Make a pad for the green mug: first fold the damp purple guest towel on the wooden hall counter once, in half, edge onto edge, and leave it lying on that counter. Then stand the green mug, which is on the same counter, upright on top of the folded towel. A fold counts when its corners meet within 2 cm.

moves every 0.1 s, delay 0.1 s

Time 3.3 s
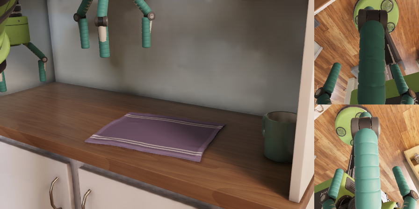C517 R482519390500600500583500445102e477477321 L422544441500600500583500445102e383514492

hold
R506504494501501499500
R516511486502503497494
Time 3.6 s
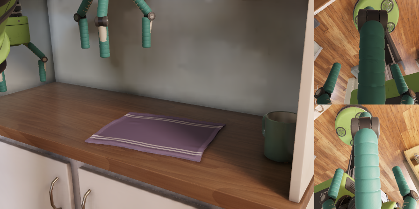C517 R482519389500600500583500445102e477477321 L422544441500600500583500445102e383514492

R526521475505506496500e500538474
R534531468507509495500e490544465
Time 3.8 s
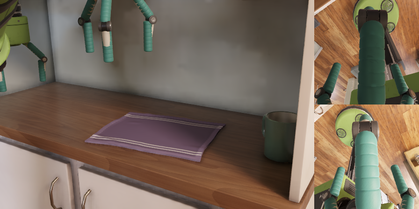C517 R485521388502600501582499443096e478479320 L421544441500600500583500445102e383514492

R536542467508511496495e480541463
R534553471509514499500e472532466
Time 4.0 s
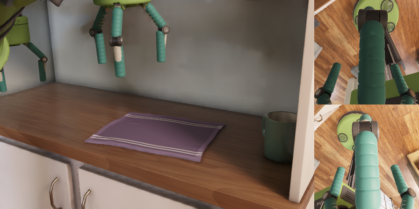C517 R490525383504600505580500439094e477486315 L422544441500600500583500445102e382514492

R526562482509516503494
R518568496510518507500
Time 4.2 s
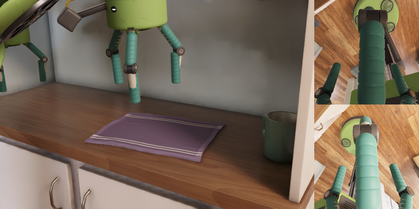C517 R496533378505599510575503434089e474492309 L422544440500600500583500445102e382514492

R509569512509519510494
R503567527508520512500
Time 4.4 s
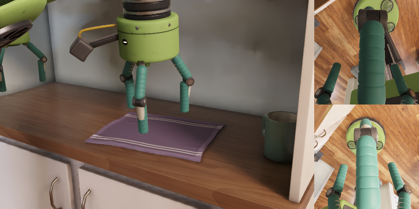C517 R498544378502599514568509428082e471495306 L421544440500600500583500445102e382514492

R497561541506520512494
R493554552505520512500
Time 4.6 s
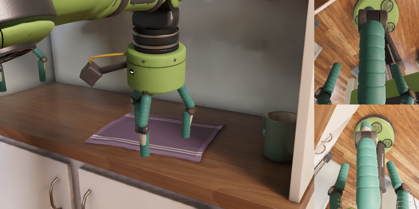C517 R499554382497598518560517422076e472496306 L422544440500600500583500445102e382514492

R489545560503519511495
R487536566502519510500
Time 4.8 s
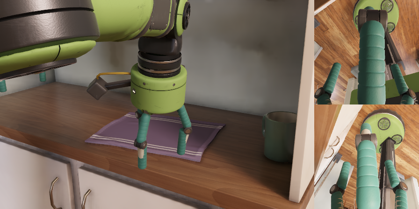C517 R498562390493598521550522416070e478498310 L422544440500600500583500445102e383514492

R485528570500519508495
R482521572499519507500
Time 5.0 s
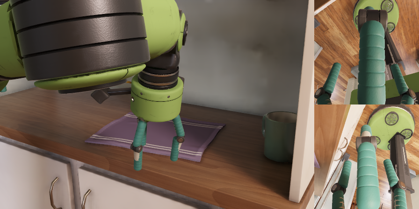C517 R496567399490597522541524412065e487503316 L422544440500600500583500445102e383514492

R479515573497518506495
R475509572496518505500
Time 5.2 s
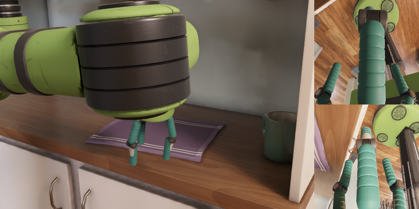C517 R493571410488597522531525408060e496511325 L422544440500600500583500445102e383514492

R470504571495518505495e531558586
R464501569494518504500
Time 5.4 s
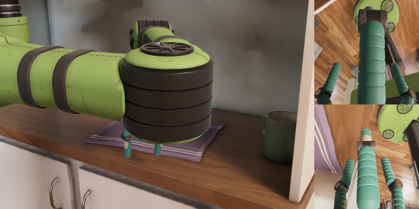C517 R489572421487597521522523405055e502522337 L422544440500600500583500445102e383514492

R459499566492517502496
R454498562491516500500
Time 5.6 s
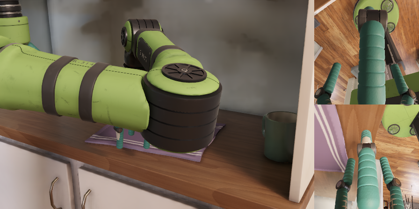C517 R484573431487597519512520403050e506530350 L422544440500600500583500445102e383514492

R452498557490515498496
R451499552489514497500e489502593
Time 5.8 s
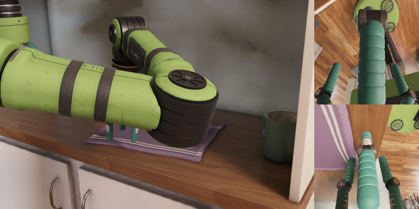C517 R477572441488598515504515401045e507535366 L422544441500600500583500445102e383514492

R454501545490513495500e486487583
R458502537490512494497e485477571
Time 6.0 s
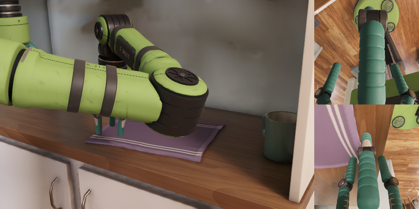C517 R469572449490599510497509400044e506537380 L422544441500600500583500445102e383514492

R466503529492510493496e484478558
R473503521494507494500e486479544
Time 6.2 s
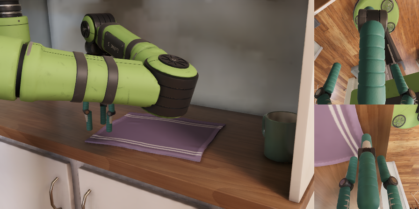C517 R463573454494600505491504401040e503534392 L422544441500600500583500445102e383514492

R482503514496505495500e490483529
R490502508
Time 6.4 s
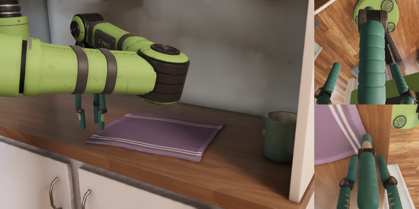C517 R458573457498600501487501401040e501531400 L421544441500600500583500445102e383514492

hold
hold
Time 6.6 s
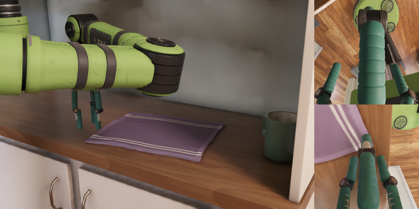C517 R457574459500600500485500401040e499529404 L421544441500600500583500445102e383514492

hold
hold
R500509501
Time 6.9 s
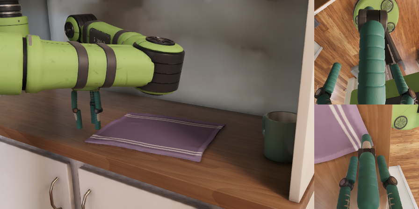C517 R457574459500600500485500401040e499528404 L422544440500600500583500445102e383514492

R501518501
R501525501
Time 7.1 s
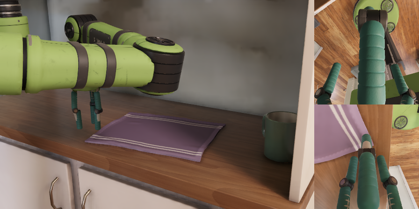C517 R457575459500600500485500401040e499528404 L422544441500600500583500445102e383514492

R501526501
R501523501
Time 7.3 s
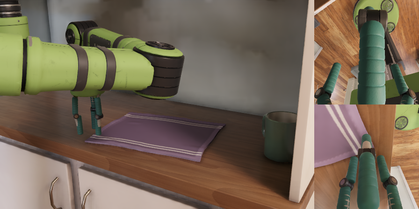C517 R457579459500600500485500401040e499530404 L422544441500600500583500445102e383514492

R501519501500500500490
R502512501
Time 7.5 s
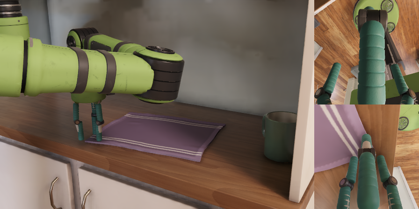C517 R457582459500600500485500401040e499532404 L422544441500600500583500445102e383514492

R504506501500500500490
R505506501499500500490
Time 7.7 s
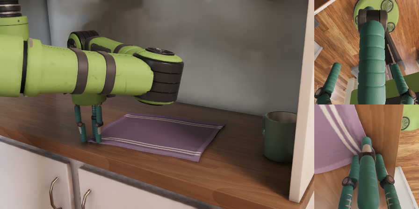C517 R457583460500600501485501401029e499533403 L421544440500600500583500445102e383514492

R507506502499500500490
R508506502499500500490
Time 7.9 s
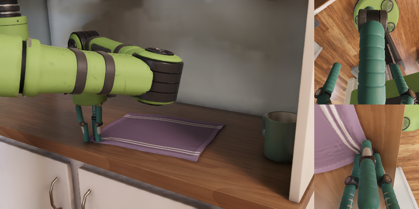C517 R458583460500600501485501401020e499533403 L421544440500600500583500445102e383514492

R509506502499500500490
R509506502500500501494
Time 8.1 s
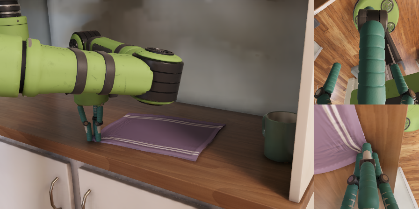C517 R459583460500600500485500401011e499533403 L421544440500600500583500445102e383514492

R509506502500500500494
R507506502500500500495
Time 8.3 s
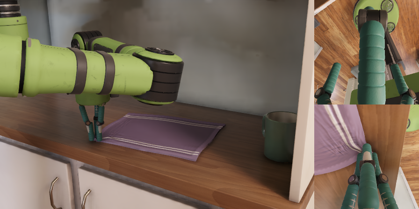C517 R460583460500600500485500401009e499533403 L421544440500600500583500445102e383514492

R506506501499500500495
hold
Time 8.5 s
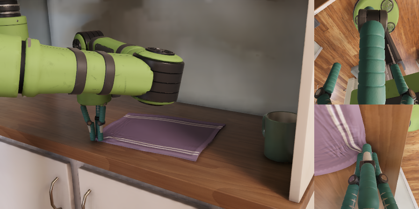C517 R460583461500600501486501401009e499533403 L421544440500600500583500445102e382514492

hold
hold
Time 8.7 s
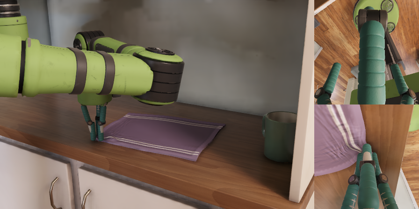C517 R460583461500600500486500401009e499533403 L421544440500600500583500445102e383514492

R505498504501496499500
R506490508502491499500
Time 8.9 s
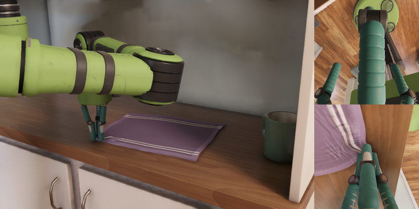C517 R460583461500600500486500401009e499533403 L421544440500600500583500445102e383514492

R508480514503485498500
R507470518504481498500
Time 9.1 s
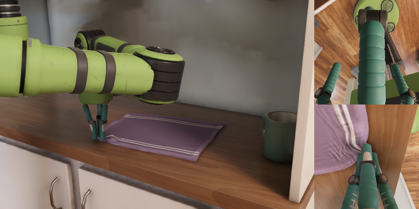C517 R462582462500600501490501400008e499532403 L422544440500600500583500445102e383514492

R506465519505478497500
R506465520506477496500
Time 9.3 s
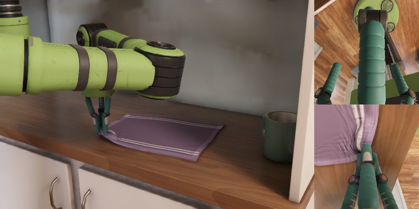C517 R463578465501600503501503400008e499530404 L422544441500600500583500445102e383514492

R507472521506476496500
R509479524505476495500
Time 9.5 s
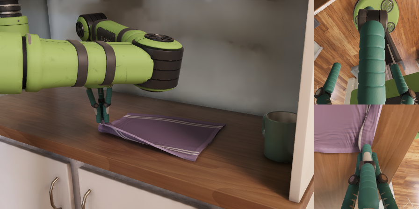C517 R463572468503600507513506401008e499527405 L421544440500600500583500445102e383514492

R510487525505476495500
R510490526505476495500
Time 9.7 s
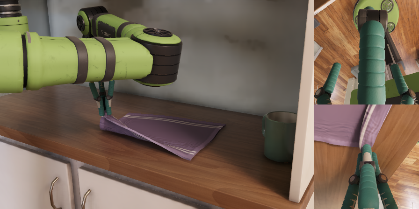C517 R465569471504599510526509404007e498525406 L422544440500600500583500445102e383514492

R509492526505476495500
R509493526505476494500
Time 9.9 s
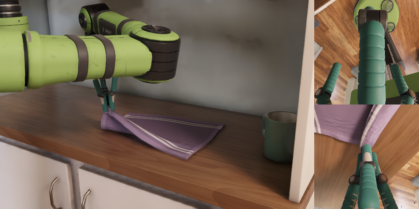C517 R466568475505599513538510408007e498524408 L422544441500600500583500445102e383514492

R509496526505476494500
R510501526505476493500
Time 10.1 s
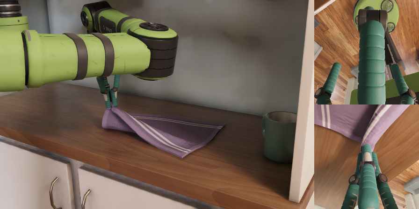C517 R468567479506599516549511414007e497523409 L422544440500600500583500445102e383514492

R510507527505476493500
R511512528505477492500
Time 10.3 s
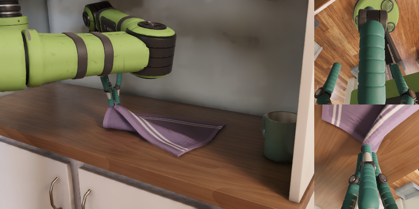C517 R469567483507598519560511421007e496522410 L422544441500600500583500445102e383514492

R510516529504477492500
R510518529504477492500
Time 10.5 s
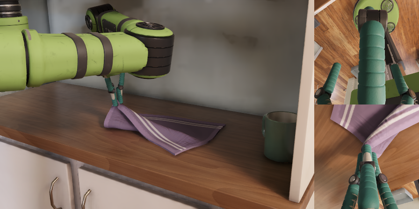C517 R470569488508597523570511429007e495522411 L422544441500600500583500445102e383514492

R510519527504478492500
R509518525504479493500
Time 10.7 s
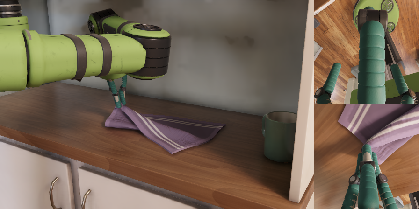C517 R472571492509596525578509438007e494523413 L422544441500600500583500445102e383514492

R508518522504482493500
R507518519503484494500
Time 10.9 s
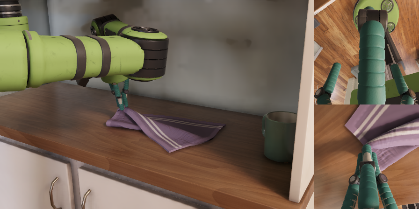C517 R473574496510595528585507447007e493525414 L422544441500600500583500445102e383514492

R506516515503488495500
R504514512502490496515
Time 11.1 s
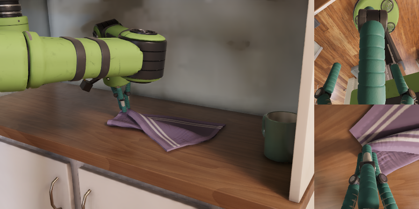C517 R474577499510595531589505455007e492526415 L422544440500600500583500445102e383514492

R503507509
R501499507501497499528
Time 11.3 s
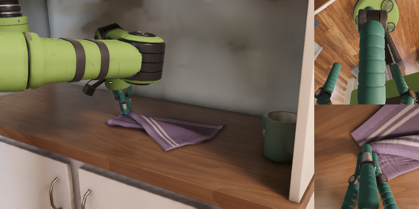C517 R475579501510594532591504459013e491527416 L422544441500600500583500445102e383514492

R500493506500499500500
R500488505500500500504
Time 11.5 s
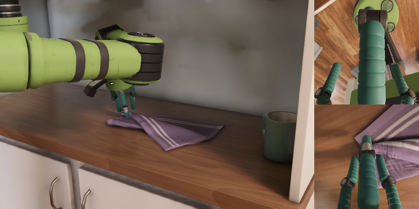C517 R475579502510594533592504461036e491527416 L422544441500600500583500445102e383514492

R500480503
R503474497499501500500
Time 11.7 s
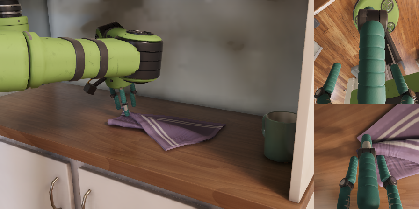C517 R475577503510594533592504461039e490526417 L422544441500600500583500445102e383514492

R510474481497505502500
R519479463494510504500
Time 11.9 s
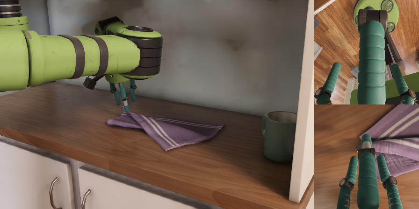C517 R475573502510594532592503460039e490524417 L422544441500600500583500445102e383514492

R527488447492514505500
R532494438491516506500
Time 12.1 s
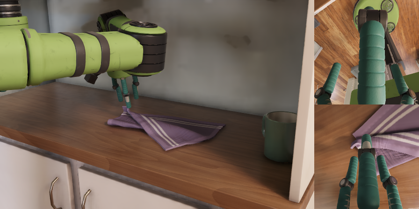C517 R478570497510595529589504455039e493522415 L421544441500600500583500445102e383514492

R534499433490517507500
R534501431490517507500
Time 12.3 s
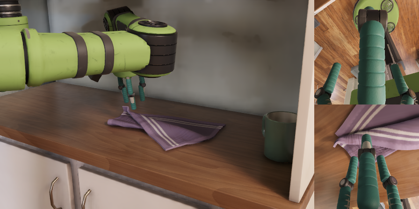C517 R483569488510597524585504448039e497522409 L422544441500600500583500445102e382514492

R534502431490517507500
R533503431490517507500
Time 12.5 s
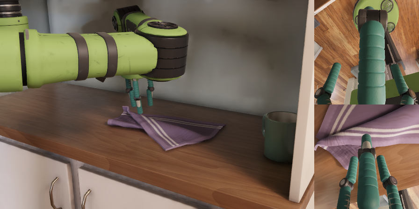C517 R489569477508598518580504440039e501522402 L422544441500600500583500445102e382514492

R532505434490517506500
R530508439490516506500
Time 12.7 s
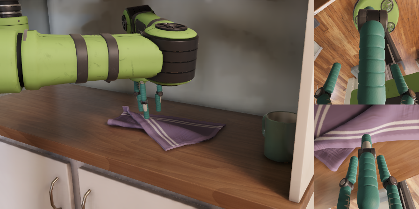C517 R494569467506599513574504433039e505522394 L422544441500600500583500445102e382514492

R526510446491514505500
R522509454492512505500
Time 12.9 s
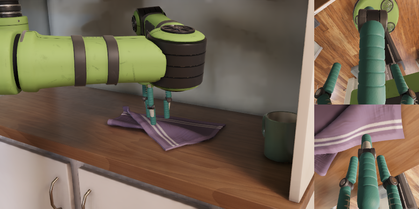C517 R499571458504600507568503427039e507522387 L422544440500600500583500445102e382514492

R517508464494509504500
R514506473496507503500
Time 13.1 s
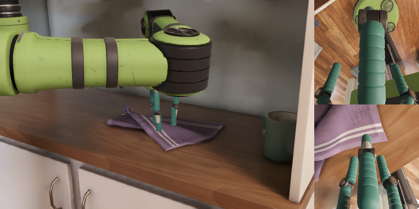C517 R502572451502600503563501423039e508522381 L422544440500600500583500445102e382514492

R509504482
hold
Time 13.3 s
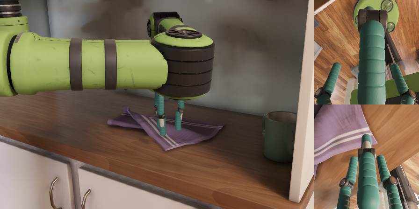C517 R504573447500600501561501420039e508522377 L422544440500600500583500445102e382514492

R502501496499501500500
hold
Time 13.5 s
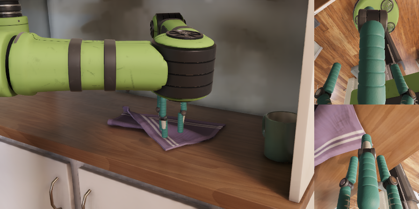C517 R505573445500600501560501420039e509523375 L422544440500600500583500445102e382514492

R500500500
hold
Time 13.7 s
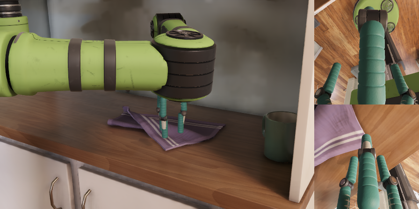C517 R505573445500600500560500420039e509523375 L422544441500600500583500445102e383514492

R500501501
R499507502500496500500
R498515503500493500500
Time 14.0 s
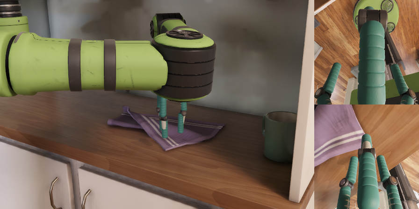C517 R505573445500600500559500420039e509523376 L422544441500600500583500445102e383514492

R497523504500491500500
R498526504500491500500
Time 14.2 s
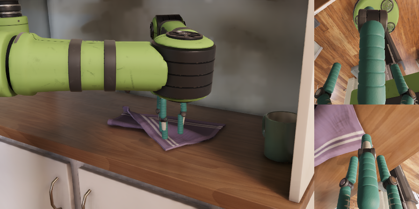C517 R505575445500600500562500421039e509523376 L422544440500600500583500445102e383514492

R498524503500493500500
R499520501500496500491
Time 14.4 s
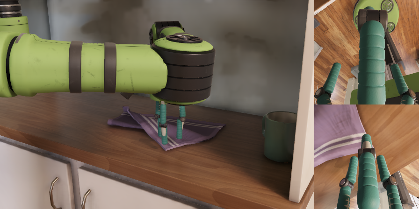C517 R505579446500600500565500424039e508525376 L422544441500600500583500445102e383514492

R500513502
R501507504500499500481
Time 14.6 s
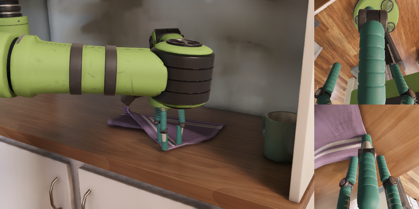C517 R504582447500600500568500426039e508526377 L422544441500600500583500445102e383514492

R502505505
R502505506500500500490
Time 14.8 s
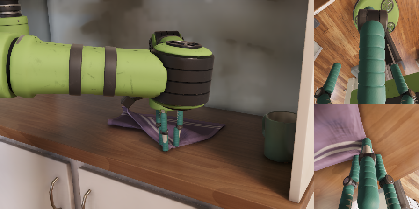C517 R504583447500600500568500427021e508526377 L421544440500600500583500445102e383514492

R503505508
R503505508499500500494
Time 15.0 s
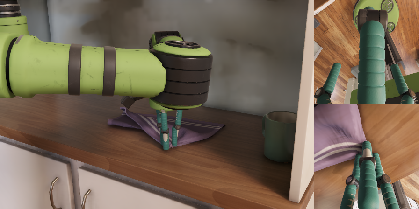C517 R505583448500600500568500427012e508527378 L421544440500600500583500445102e383514492

R503505508499500500494
R503505508
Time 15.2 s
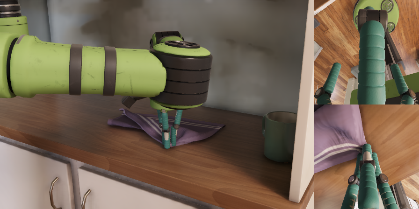C517 R505583449500600500568500427008e508527379 L421544440500600500583500445102e383514492

hold
hold
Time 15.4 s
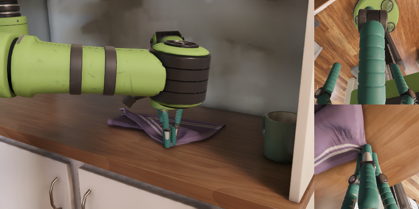C517 R505583450500600500568500427008e508527380 L421544440500600500583500445102e383514492

hold
hold
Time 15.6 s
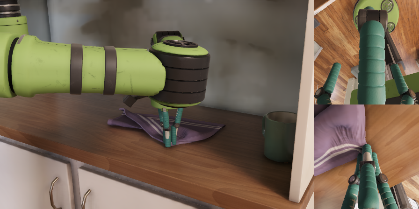C517 R505583450500600500568500427008e508527381 L421544440500600500583500445102e383514492

R503498505502505499500
R504490508503509498500
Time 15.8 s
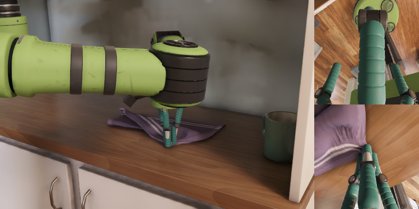C517 R505583450500600500568500427008e508527381 L421544440500600500583500445102e383514492

R506480513505515497500
R507471515506519496500
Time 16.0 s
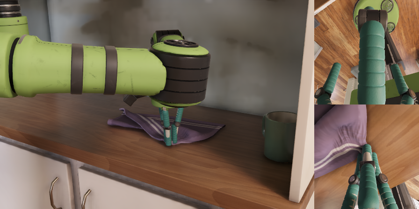C517 R506582452501600501565500424008e508527381 L422544440500600500583500445102e383514492

R508468517507522495500
R510471517508523495500
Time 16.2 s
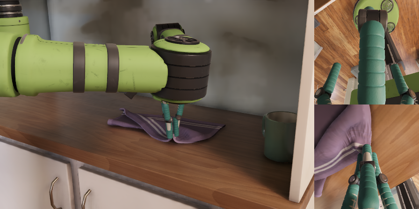C517 R507578454504600504557502418008e508525382 L422544441500600500583500445102e383514492

R513479519508523496500
R516486521509523496500
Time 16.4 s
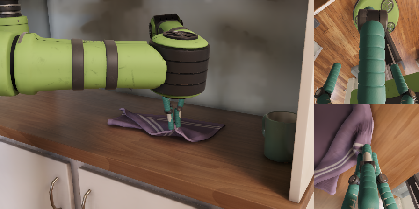C517 R508573457507599508546504411008e508524383 L421544440500600500583500445102e383514492

R518492523509523496500
R520496522510524496500
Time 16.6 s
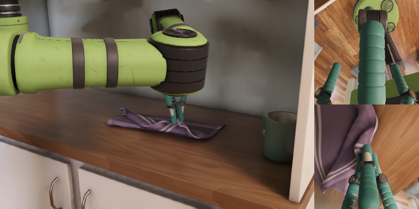C517 R511571460510599511535507407007e507523384 L422544441500600500583500445102e383514492

R523502521510524497500
R526508520510523498500
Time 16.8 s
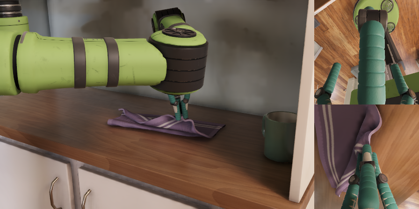C517 R513571463513598514527510404007e507523385 L422544441500600500583500445102e383514492

R529515518510522498500
R530518517510520498500
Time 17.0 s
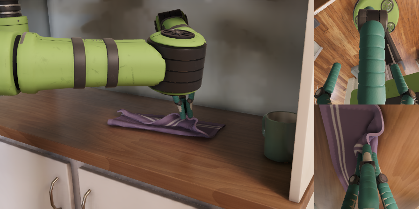C517 R518572467516597518512516402007e507524387 L421544440500600500583500445102e383514492

R529518516509517498500
R527517514508515498500
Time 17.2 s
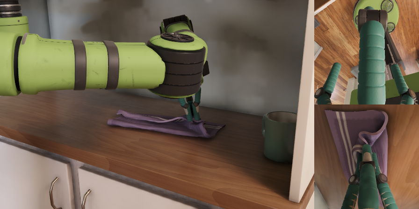C517 R522575469519596521501521402007e506525388 L422544441500600500583500445102e383514492

R524515511506511499500
R521513509505508499515
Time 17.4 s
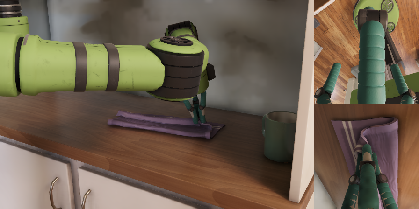C517 R526577472522595523494525403007e506526389 L422544441500600500583500445102e383514492

R516507506
R512502505502503500511
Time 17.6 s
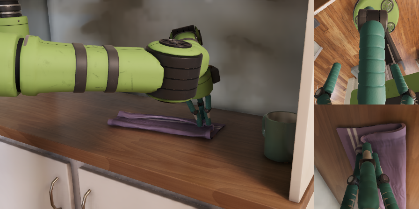C517 R529579473523594524490527404020e505528390 L422544441500600500583500445102e383514492

R514498508
R519499512500501500500
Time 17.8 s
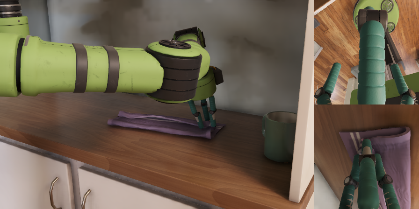C517 R531580474523594525489528405024e505528391 L422544441500600500583500445102e383514492

R525500517
R529501519
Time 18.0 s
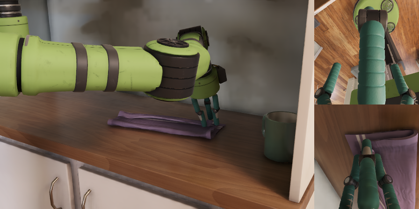C517 R534579476523594525488528405024e504528393 L421544440500600500583500445102e383514492

R529501519
R527501516
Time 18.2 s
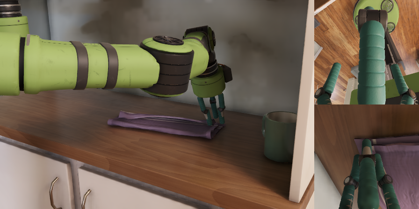C517 R537579478523594525488528405024e503527397 L422544440500600500583500445102e383514492

R519502512
R512502507500500499504
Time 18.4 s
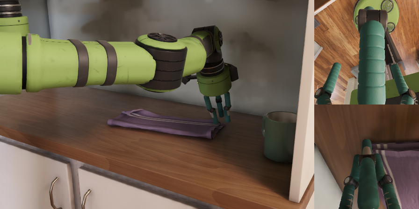C517 R542580481523594525488528405024e500527403 L422544441500600500583500445102e383514492

R506496503
R501486500500500499516
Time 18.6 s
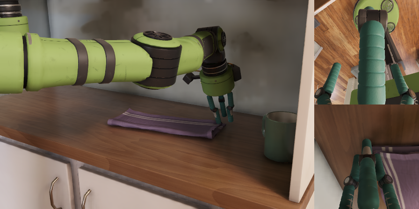C517 R544580482523594524488528405028e498526407 L422544441500600500583500445102e383514492

R495473496
R489465493
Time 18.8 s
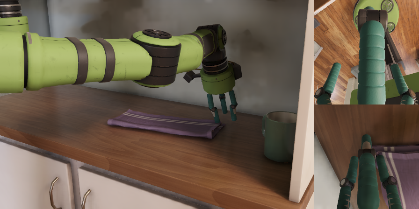C517 R544578483523594525488528405041e498525407 L422544441500600500583500445102e383514492

R489470493
R492481495
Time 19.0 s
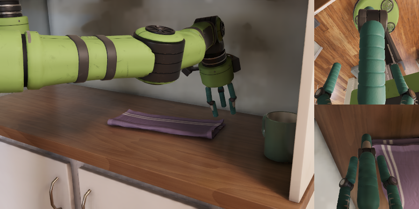C517 R543572482524594525488528405040e499524405 L422544441500600500583500445102e383514492

hold
hold
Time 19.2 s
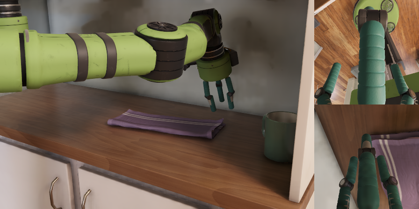C517 R541569481524594525489528405040e501522403 L421544440500600500583500445102e382514492

hold
hold
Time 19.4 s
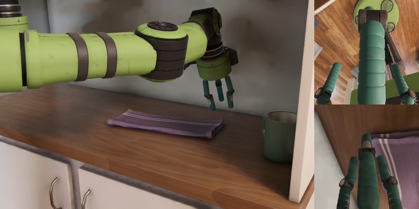C517 R541569481524594525488528405040e501522402 L422544441500600500583500445102e382514492

R501501500502497503500
R501503501503494506497
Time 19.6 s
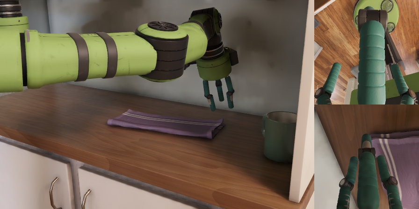C517 R541569481523594525488528405040e501522402 L422544441500600500583500445102e383514492

R502506502504491509500
R502509503505489512500
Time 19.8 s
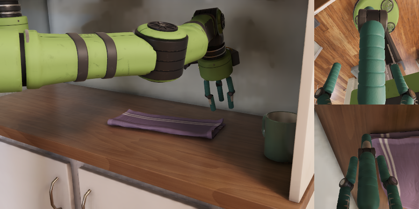C517 R542570481520594527491529405038e501522402 L421544440500600500583500445102e383514492

R501510504505489512500
R501512503505490512500
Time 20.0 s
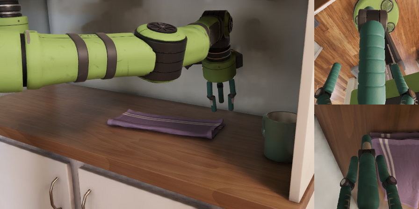C517 R542571481512595530494531405037e500522404 L422544440500600500583500445102e383514492

R499517503504492508500
R498522503
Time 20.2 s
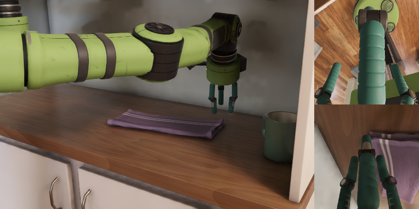C517 R542573482504594533497533406037e499523406 L422544441500600500583500445102e383514492

R497523502
R497520502
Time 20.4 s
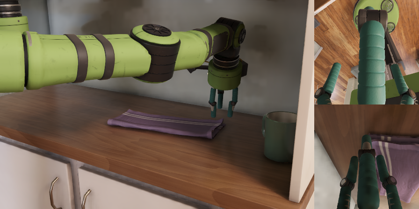C517 R542576482501594534499534406037e497524408 L422544441500600500583500445102e383514492

R495513503500500501500
R492507505
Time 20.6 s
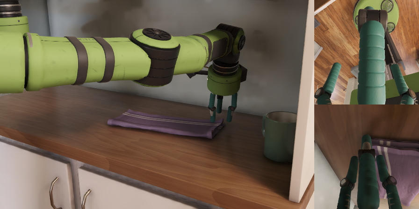C517 R541579482501594534499534406037e497525408 L422544441500600500583500445102e383514492

R490503506
R490501506500500500485
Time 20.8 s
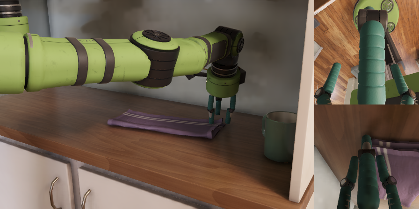C517 R540580483500594534499534406037e497526409 L422544440500600500583500445102e383514492

R495501503
R501502499500500500474
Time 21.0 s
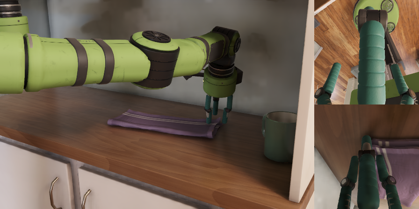C517 R538580484500594534499534406029e497526408 L422544441500600500583500445102e383514492

R506502497
R508503496500500500494
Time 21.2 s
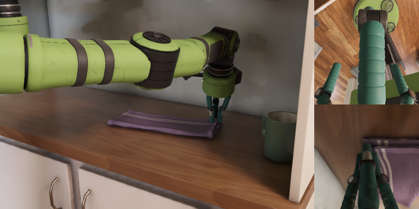C517 R539581484500594534499534406009e497527408 L422544441500600500583500445102e383514492

R508502497500500500495
R507502497
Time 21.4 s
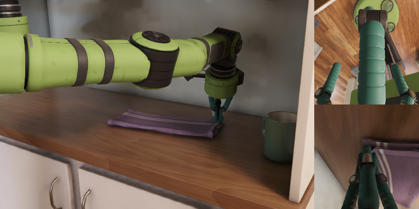C517 R540581483500594534499534406005e497526409 L422544440500600500583500445102e383514492

hold
hold
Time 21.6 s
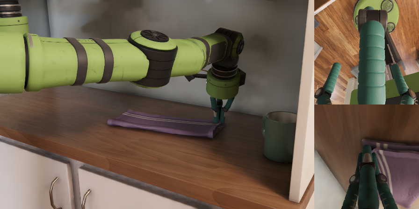C517 R541581483500594534499534406005e496526410 L422544441500600500583500445102e383514492

hold
hold
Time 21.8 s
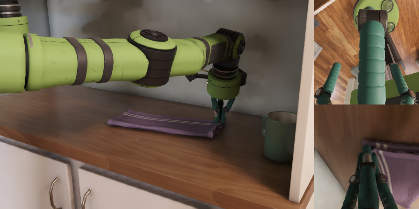C517 R541581483500594534499534406005e496526410 L422544441500600500583500445102e383514492

hold
R503497498502500498500
R505494497503500497500
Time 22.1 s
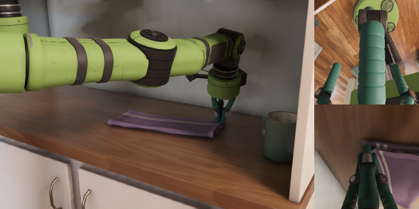C517 R541581483500594534499534406005e496526410 L422544441500600500583500445102e383514492

R507496495
R507499495502500499517
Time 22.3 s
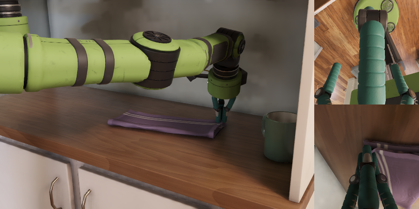C517 R542580482502594535500535406005e497526408 L421544441500600500583500445102e383514492

R505499496
R503497498500500500522
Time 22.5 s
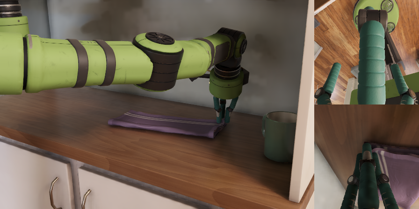C517 R543580481502593536500536407020e498527406 L422544440500600500583500445102e382514492

R501492499
R500486500500500500508
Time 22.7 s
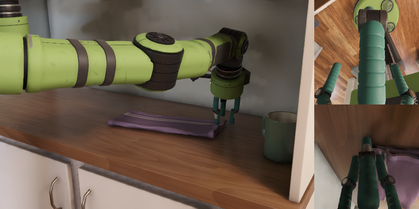C517 R544580481502593536500536407032e499527406 L422544441500600500583500445102e382514492

R495474500499500501500
R490465501498500502500
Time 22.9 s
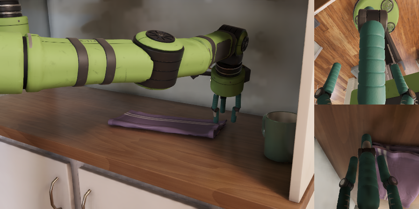C517 R544578481502593536500536407040e499526406 L422544441500600500583500445102e383514492

R489468501
R492479501498500502500
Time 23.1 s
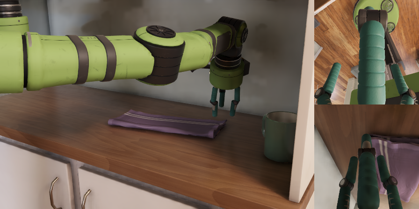C517 R542572481501593536499536407040e499524405 L422544440500600500583500445102e383514492

hold
hold
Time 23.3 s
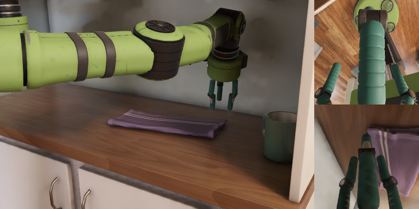C517 R541569481501594535499535406040e499522405 L421544441500600500583500445102e383514492

hold
hold
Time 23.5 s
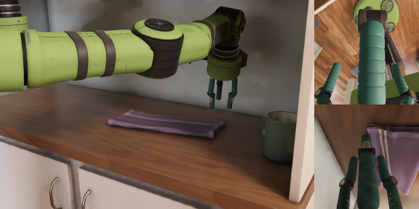C517 R541569481500594534499534406040e499521406 L422544441500600500583500445102e383514492

R504494490503499498500
R508488479506498495500
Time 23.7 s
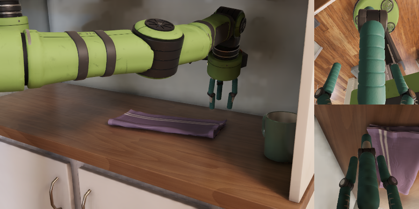C517 R541569481500594534499534406040e499521406 L422544441500600500583500445102e383514492

R513481465510497492500
R516476455513496490500
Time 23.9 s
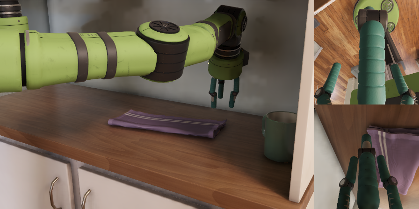C517 R542567479502593537501537407040e501522402 L421544441500600500583500445102e383514492

R517472448516496489500
R518471445516496488500
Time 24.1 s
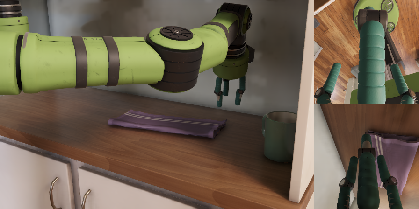C517 R545563472507590544505543410040e506523390 L422544441500600500583500445102e382514492

R518473444514495488500
R518477445511495489500
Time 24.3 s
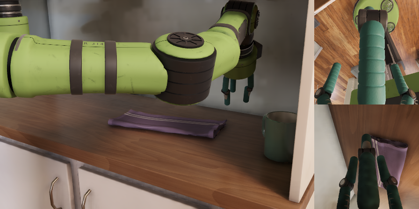C517 R548559463511585552509551414040e508524377 L422544440500600500583500445102e382514492

R518485446507495490500
R518492450503495491500
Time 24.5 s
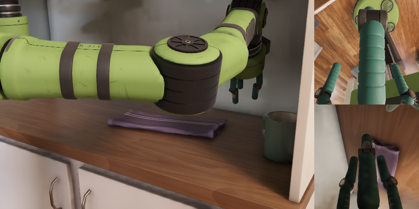C517 R551555455515581557515555418040e509524365 L422544440500600500583500445102e382514492

R517497455500495493500
R514499462499496494500
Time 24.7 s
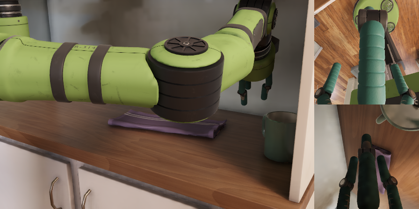C517 R554554447517579559519556419040e508523357 L422544440500600500583500445102e382514492

R512500469498497495500
R509501476
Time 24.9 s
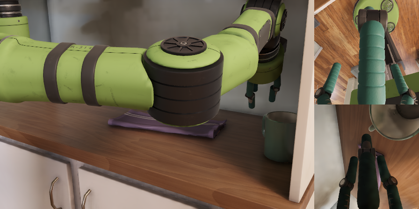C517 R556554441518579559523555420040e507522352 L422544440500600500583500445102e382514492

R506500485
R503500492499499499500
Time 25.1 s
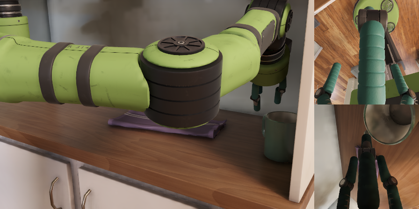C517 R557554438519579558525554419040e507522349 L422544441500600500583500445102e382514492

R501500497
hold
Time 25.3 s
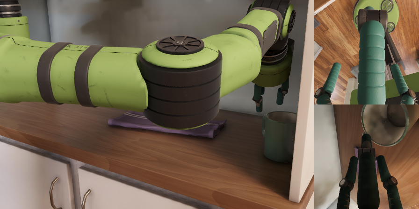C517 R558554437519579558525553419040e506522348 L422544440500600500583500445102e383514492

hold
R501511501497500501500
R502521503495500502500
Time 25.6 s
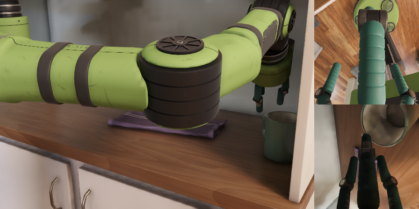C517 R558554436519579558526553419040e506522348 L422544441500600500583500445102e383514492

R502531503492500503500
R501534503491500503500
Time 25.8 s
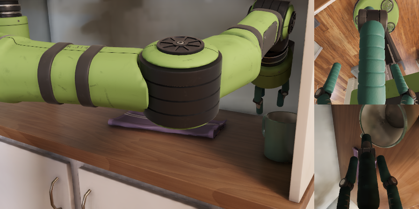C517 R558556437519580557525552418040e507522349 L421544440500600500583500445102e383514492

R501531501492500503500
R500525500493500502500
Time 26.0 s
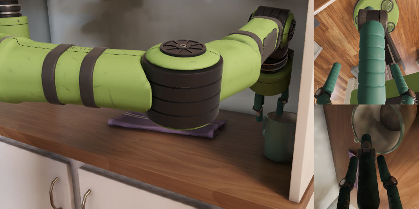C517 R559561437517583553525548416040e507523352 L422544441500600500583500445102e383514492

R500516499
hold
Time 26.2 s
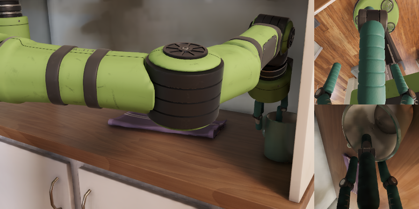C517 R559566437516585549524545414040e507524353 L422544441500600500583500445102e383514492

hold
R500501500499500500460
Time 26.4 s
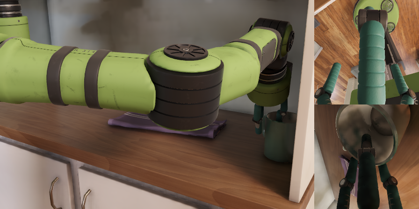C517 R559568437516586548524544413040e508525354 L422544440500600500583500445102e383514492

hold
hold
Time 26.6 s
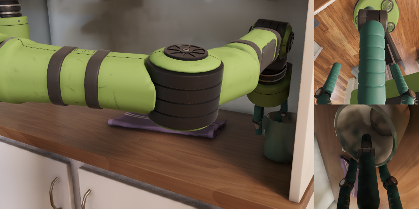C517 R559568437516587548524543413040e508525354 L422544441500600500583500445102e383514492

hold
hold
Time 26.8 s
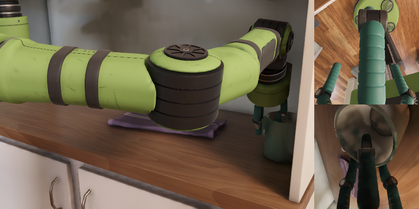C517 R559568437516587547524543413040e508525355 L422544441500600500583500445102e383514492

hold
hold
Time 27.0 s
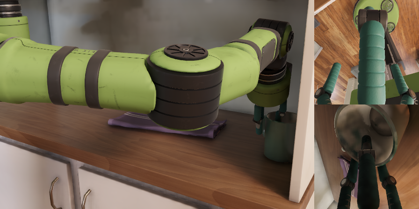C517 R559568437516587547524543413028e508525355 L422544441500600500583500445102e383514492

R500500500
R500499500
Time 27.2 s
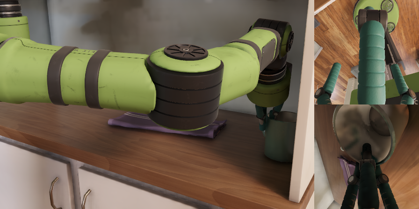C517 R559568437516587547524543413011e508525355 L422544441500600500583500445102e383514492

R500492500
R500483500
R500473500
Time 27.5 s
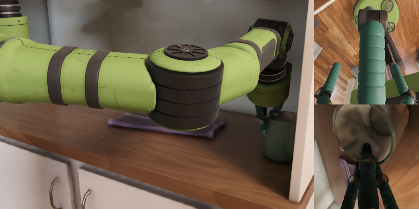C517 R559568437516587547524543413011e508525355 L422544441500600500583500445102e383514492

R500467500
R499472500
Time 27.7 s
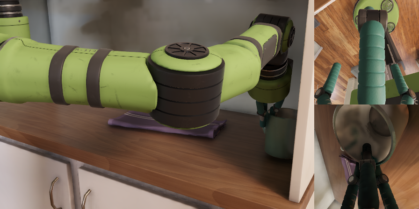C517 R559565437515587547524543413010e508524355 L422544441500600500583500445102e383514492

hold
hold
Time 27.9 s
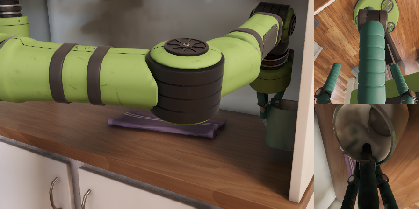C517 R559560437516587547524543413010e508523356 L422544441500600500583500445102e383514492

hold
hold
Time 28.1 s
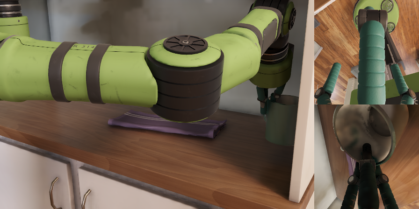C517 R559558437516587547524543413010e508523356 L422544441500600500583500445102e383514492

hold
hold
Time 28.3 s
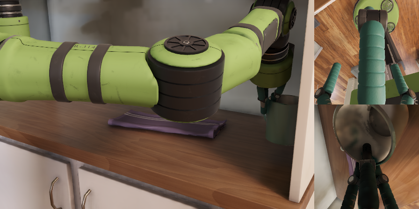C517 R559558437516587547524543413010e508523356 L422544441500600500583500445102e383514492

hold
hold
R499498500
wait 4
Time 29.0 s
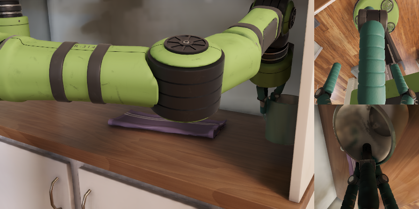C517 R559558437516587547524543413010e508522356 L422544441500600500583500445102e383514492

R489499508
R478499518
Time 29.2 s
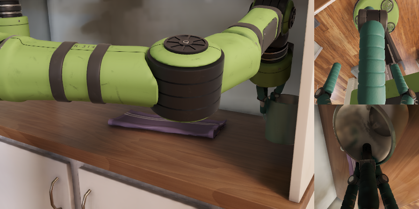C517 R558558437516587547524543413010e508522356 L422544441500600500583500445102e383514492

R462500531e501499505
R452500539e502500511
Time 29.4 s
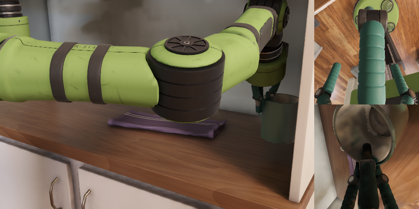C517 R555558440516587547524543413010e508523356 L422544440500600500583500445102e383514492

R445500545e502499514
R442500547e503501522
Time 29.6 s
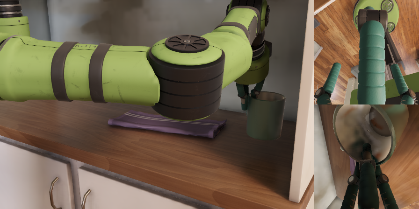C517 R548558446516587547524543413010e508522357 L422544441500600500583500445102e383514492

R441500548501500500500
R441500548
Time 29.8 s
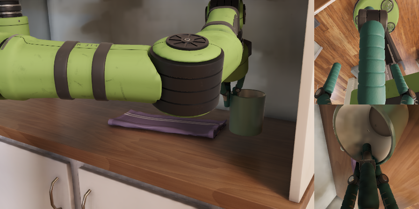C517 R539558453516587547524543413010e509523360 L422544441500600500583500445102e383514492

R441500548
R441500549
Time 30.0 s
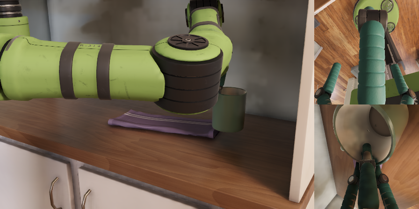C517 R530559460516587547523543413010e509523364 L422544441500600500583500445102e383514492

R441500548
R441501548
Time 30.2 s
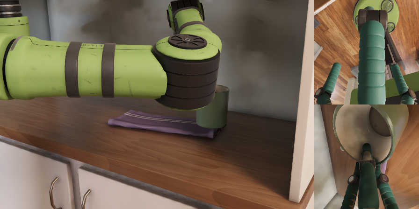C517 R521559467516587547523543413010e509524370 L422544441500600500583500445102e383514492

R445502545
R449504542
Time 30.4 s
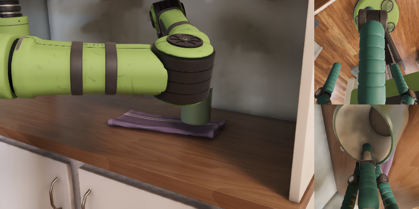C517 R512559475516587547523543413010e508524378 L422544441500600500583500445102e383514492

R458510534
R466515527
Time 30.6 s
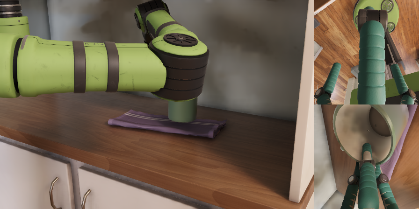C517 R504560481516587547523543413010e507525385 L422544441500600500583500445102e383514492

R475518519
R483516513
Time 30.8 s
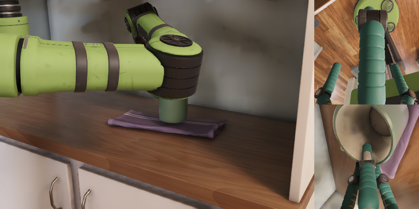C517 R499562485516587547523543413010e505526390 L422544441500600500583500445102e383514492

R490511507
hold
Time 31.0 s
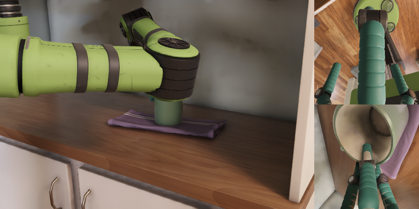C517 R496565487516587547523543413010e504527393 L422544441500600500583500445102e383514492

hold
hold
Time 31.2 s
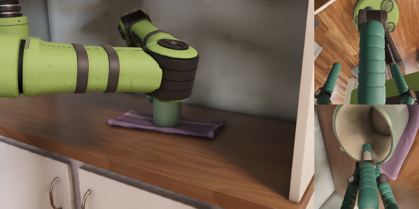C517 R496566487516587547524543413010e504528394 L422544441500600500583500445102e383514492

R499501500
hold
R499501500500500501529
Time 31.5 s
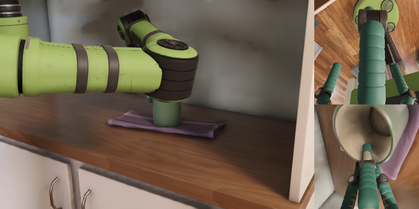C517 R496566487516586547524543413010e504528394 L422544441500600500583500445102e383514492

hold
R500501500
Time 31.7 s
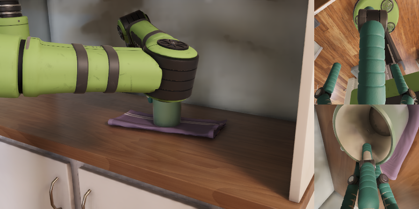C517 R495566487516587547524543413015e504528394 L422544441500600500583500445102e383514492

R501501500500500500500
R501499500
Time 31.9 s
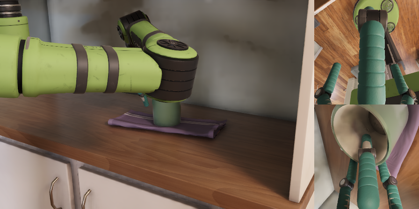C517 R495566487516587547523543413040e504528394 L422544441500600500583500445102e383514492

R500492499504500498500
R500482498508500497500
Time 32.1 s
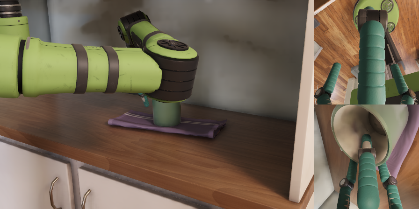C517 R495566487516587547524543413040e504528394 L422544441500600500583500445102e383514492

R499469496513500495500
R498461492517500495500
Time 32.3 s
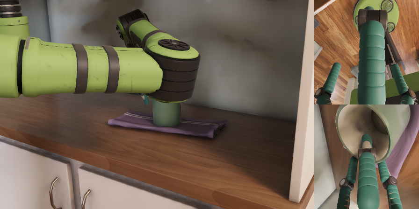C517 R495564487517584551524547415040e504528392 L422544441500600500583500445102e383514492

R493462479516500496500
R487469464514500499506
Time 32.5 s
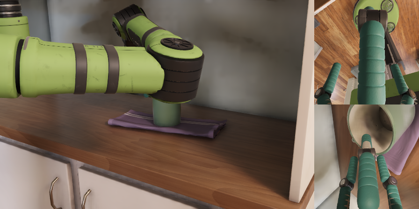C517 R495557486520579558526553419040e506527389 L422544441500600500583500445102e383514492

R482480449509500503500
R479488441505500505523
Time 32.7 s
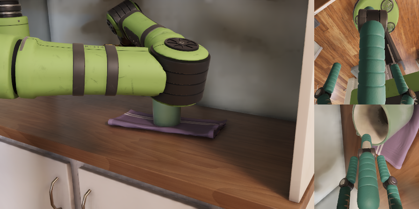C517 R494554482520575563526558423040e507527383 L422544441500600500583500445102e383514492

R479494439502500507500
R479496442500500507518
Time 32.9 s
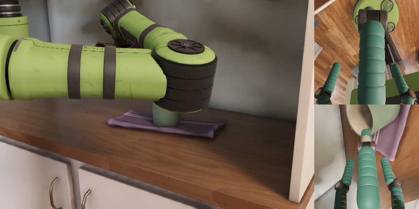C517 R490551472518573566524562426063e509526374 L422544441500600500583500445102e383514492

R481498449500500507500
R484499457499500506500
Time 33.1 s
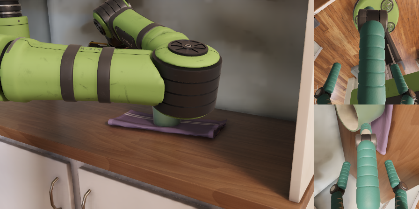C517 R488550463516573567522563426074e509525366 L422544440500600500583500445102e383514492

R489500471499500505500
R494500483
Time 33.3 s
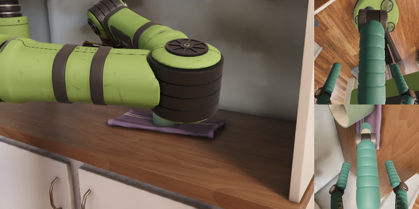C517 R485550456513573567520564426074e508524358 L422544440500600500583500445102e383514492

hold
hold
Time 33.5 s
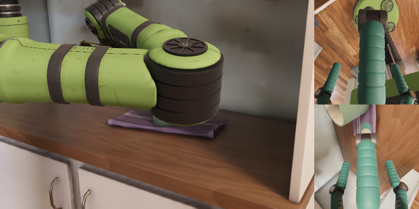C517 R484550453512574566519564425074e508523355 L422544440500600500583500445102e383514492

R500500500500500500500
hold
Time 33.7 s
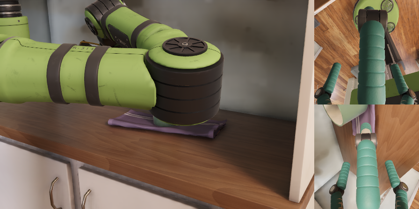C517 R484550453512574566519564425074e508523354 L422544441500600500583500445102e383514492

hold
hold
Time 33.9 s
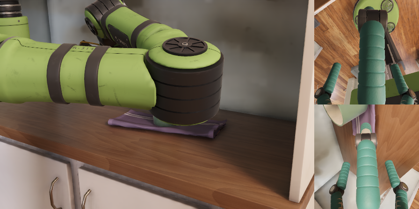C517 R484550453512574566519564425074e508523354 L422544441500600500583500445102e383514492

hold
hold
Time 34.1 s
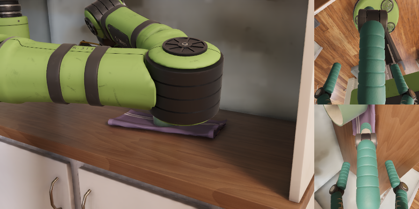C517 R484550453512574566519564425074e508523354 L422544440500600500583500445102e383514492

hold
hold
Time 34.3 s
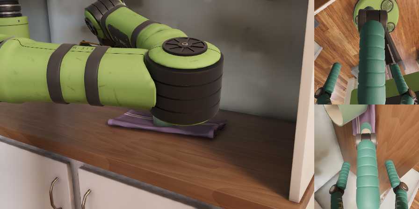C517 R484550453512574566519564425074e508523354 L422544441500600500583500445102e383514492

done
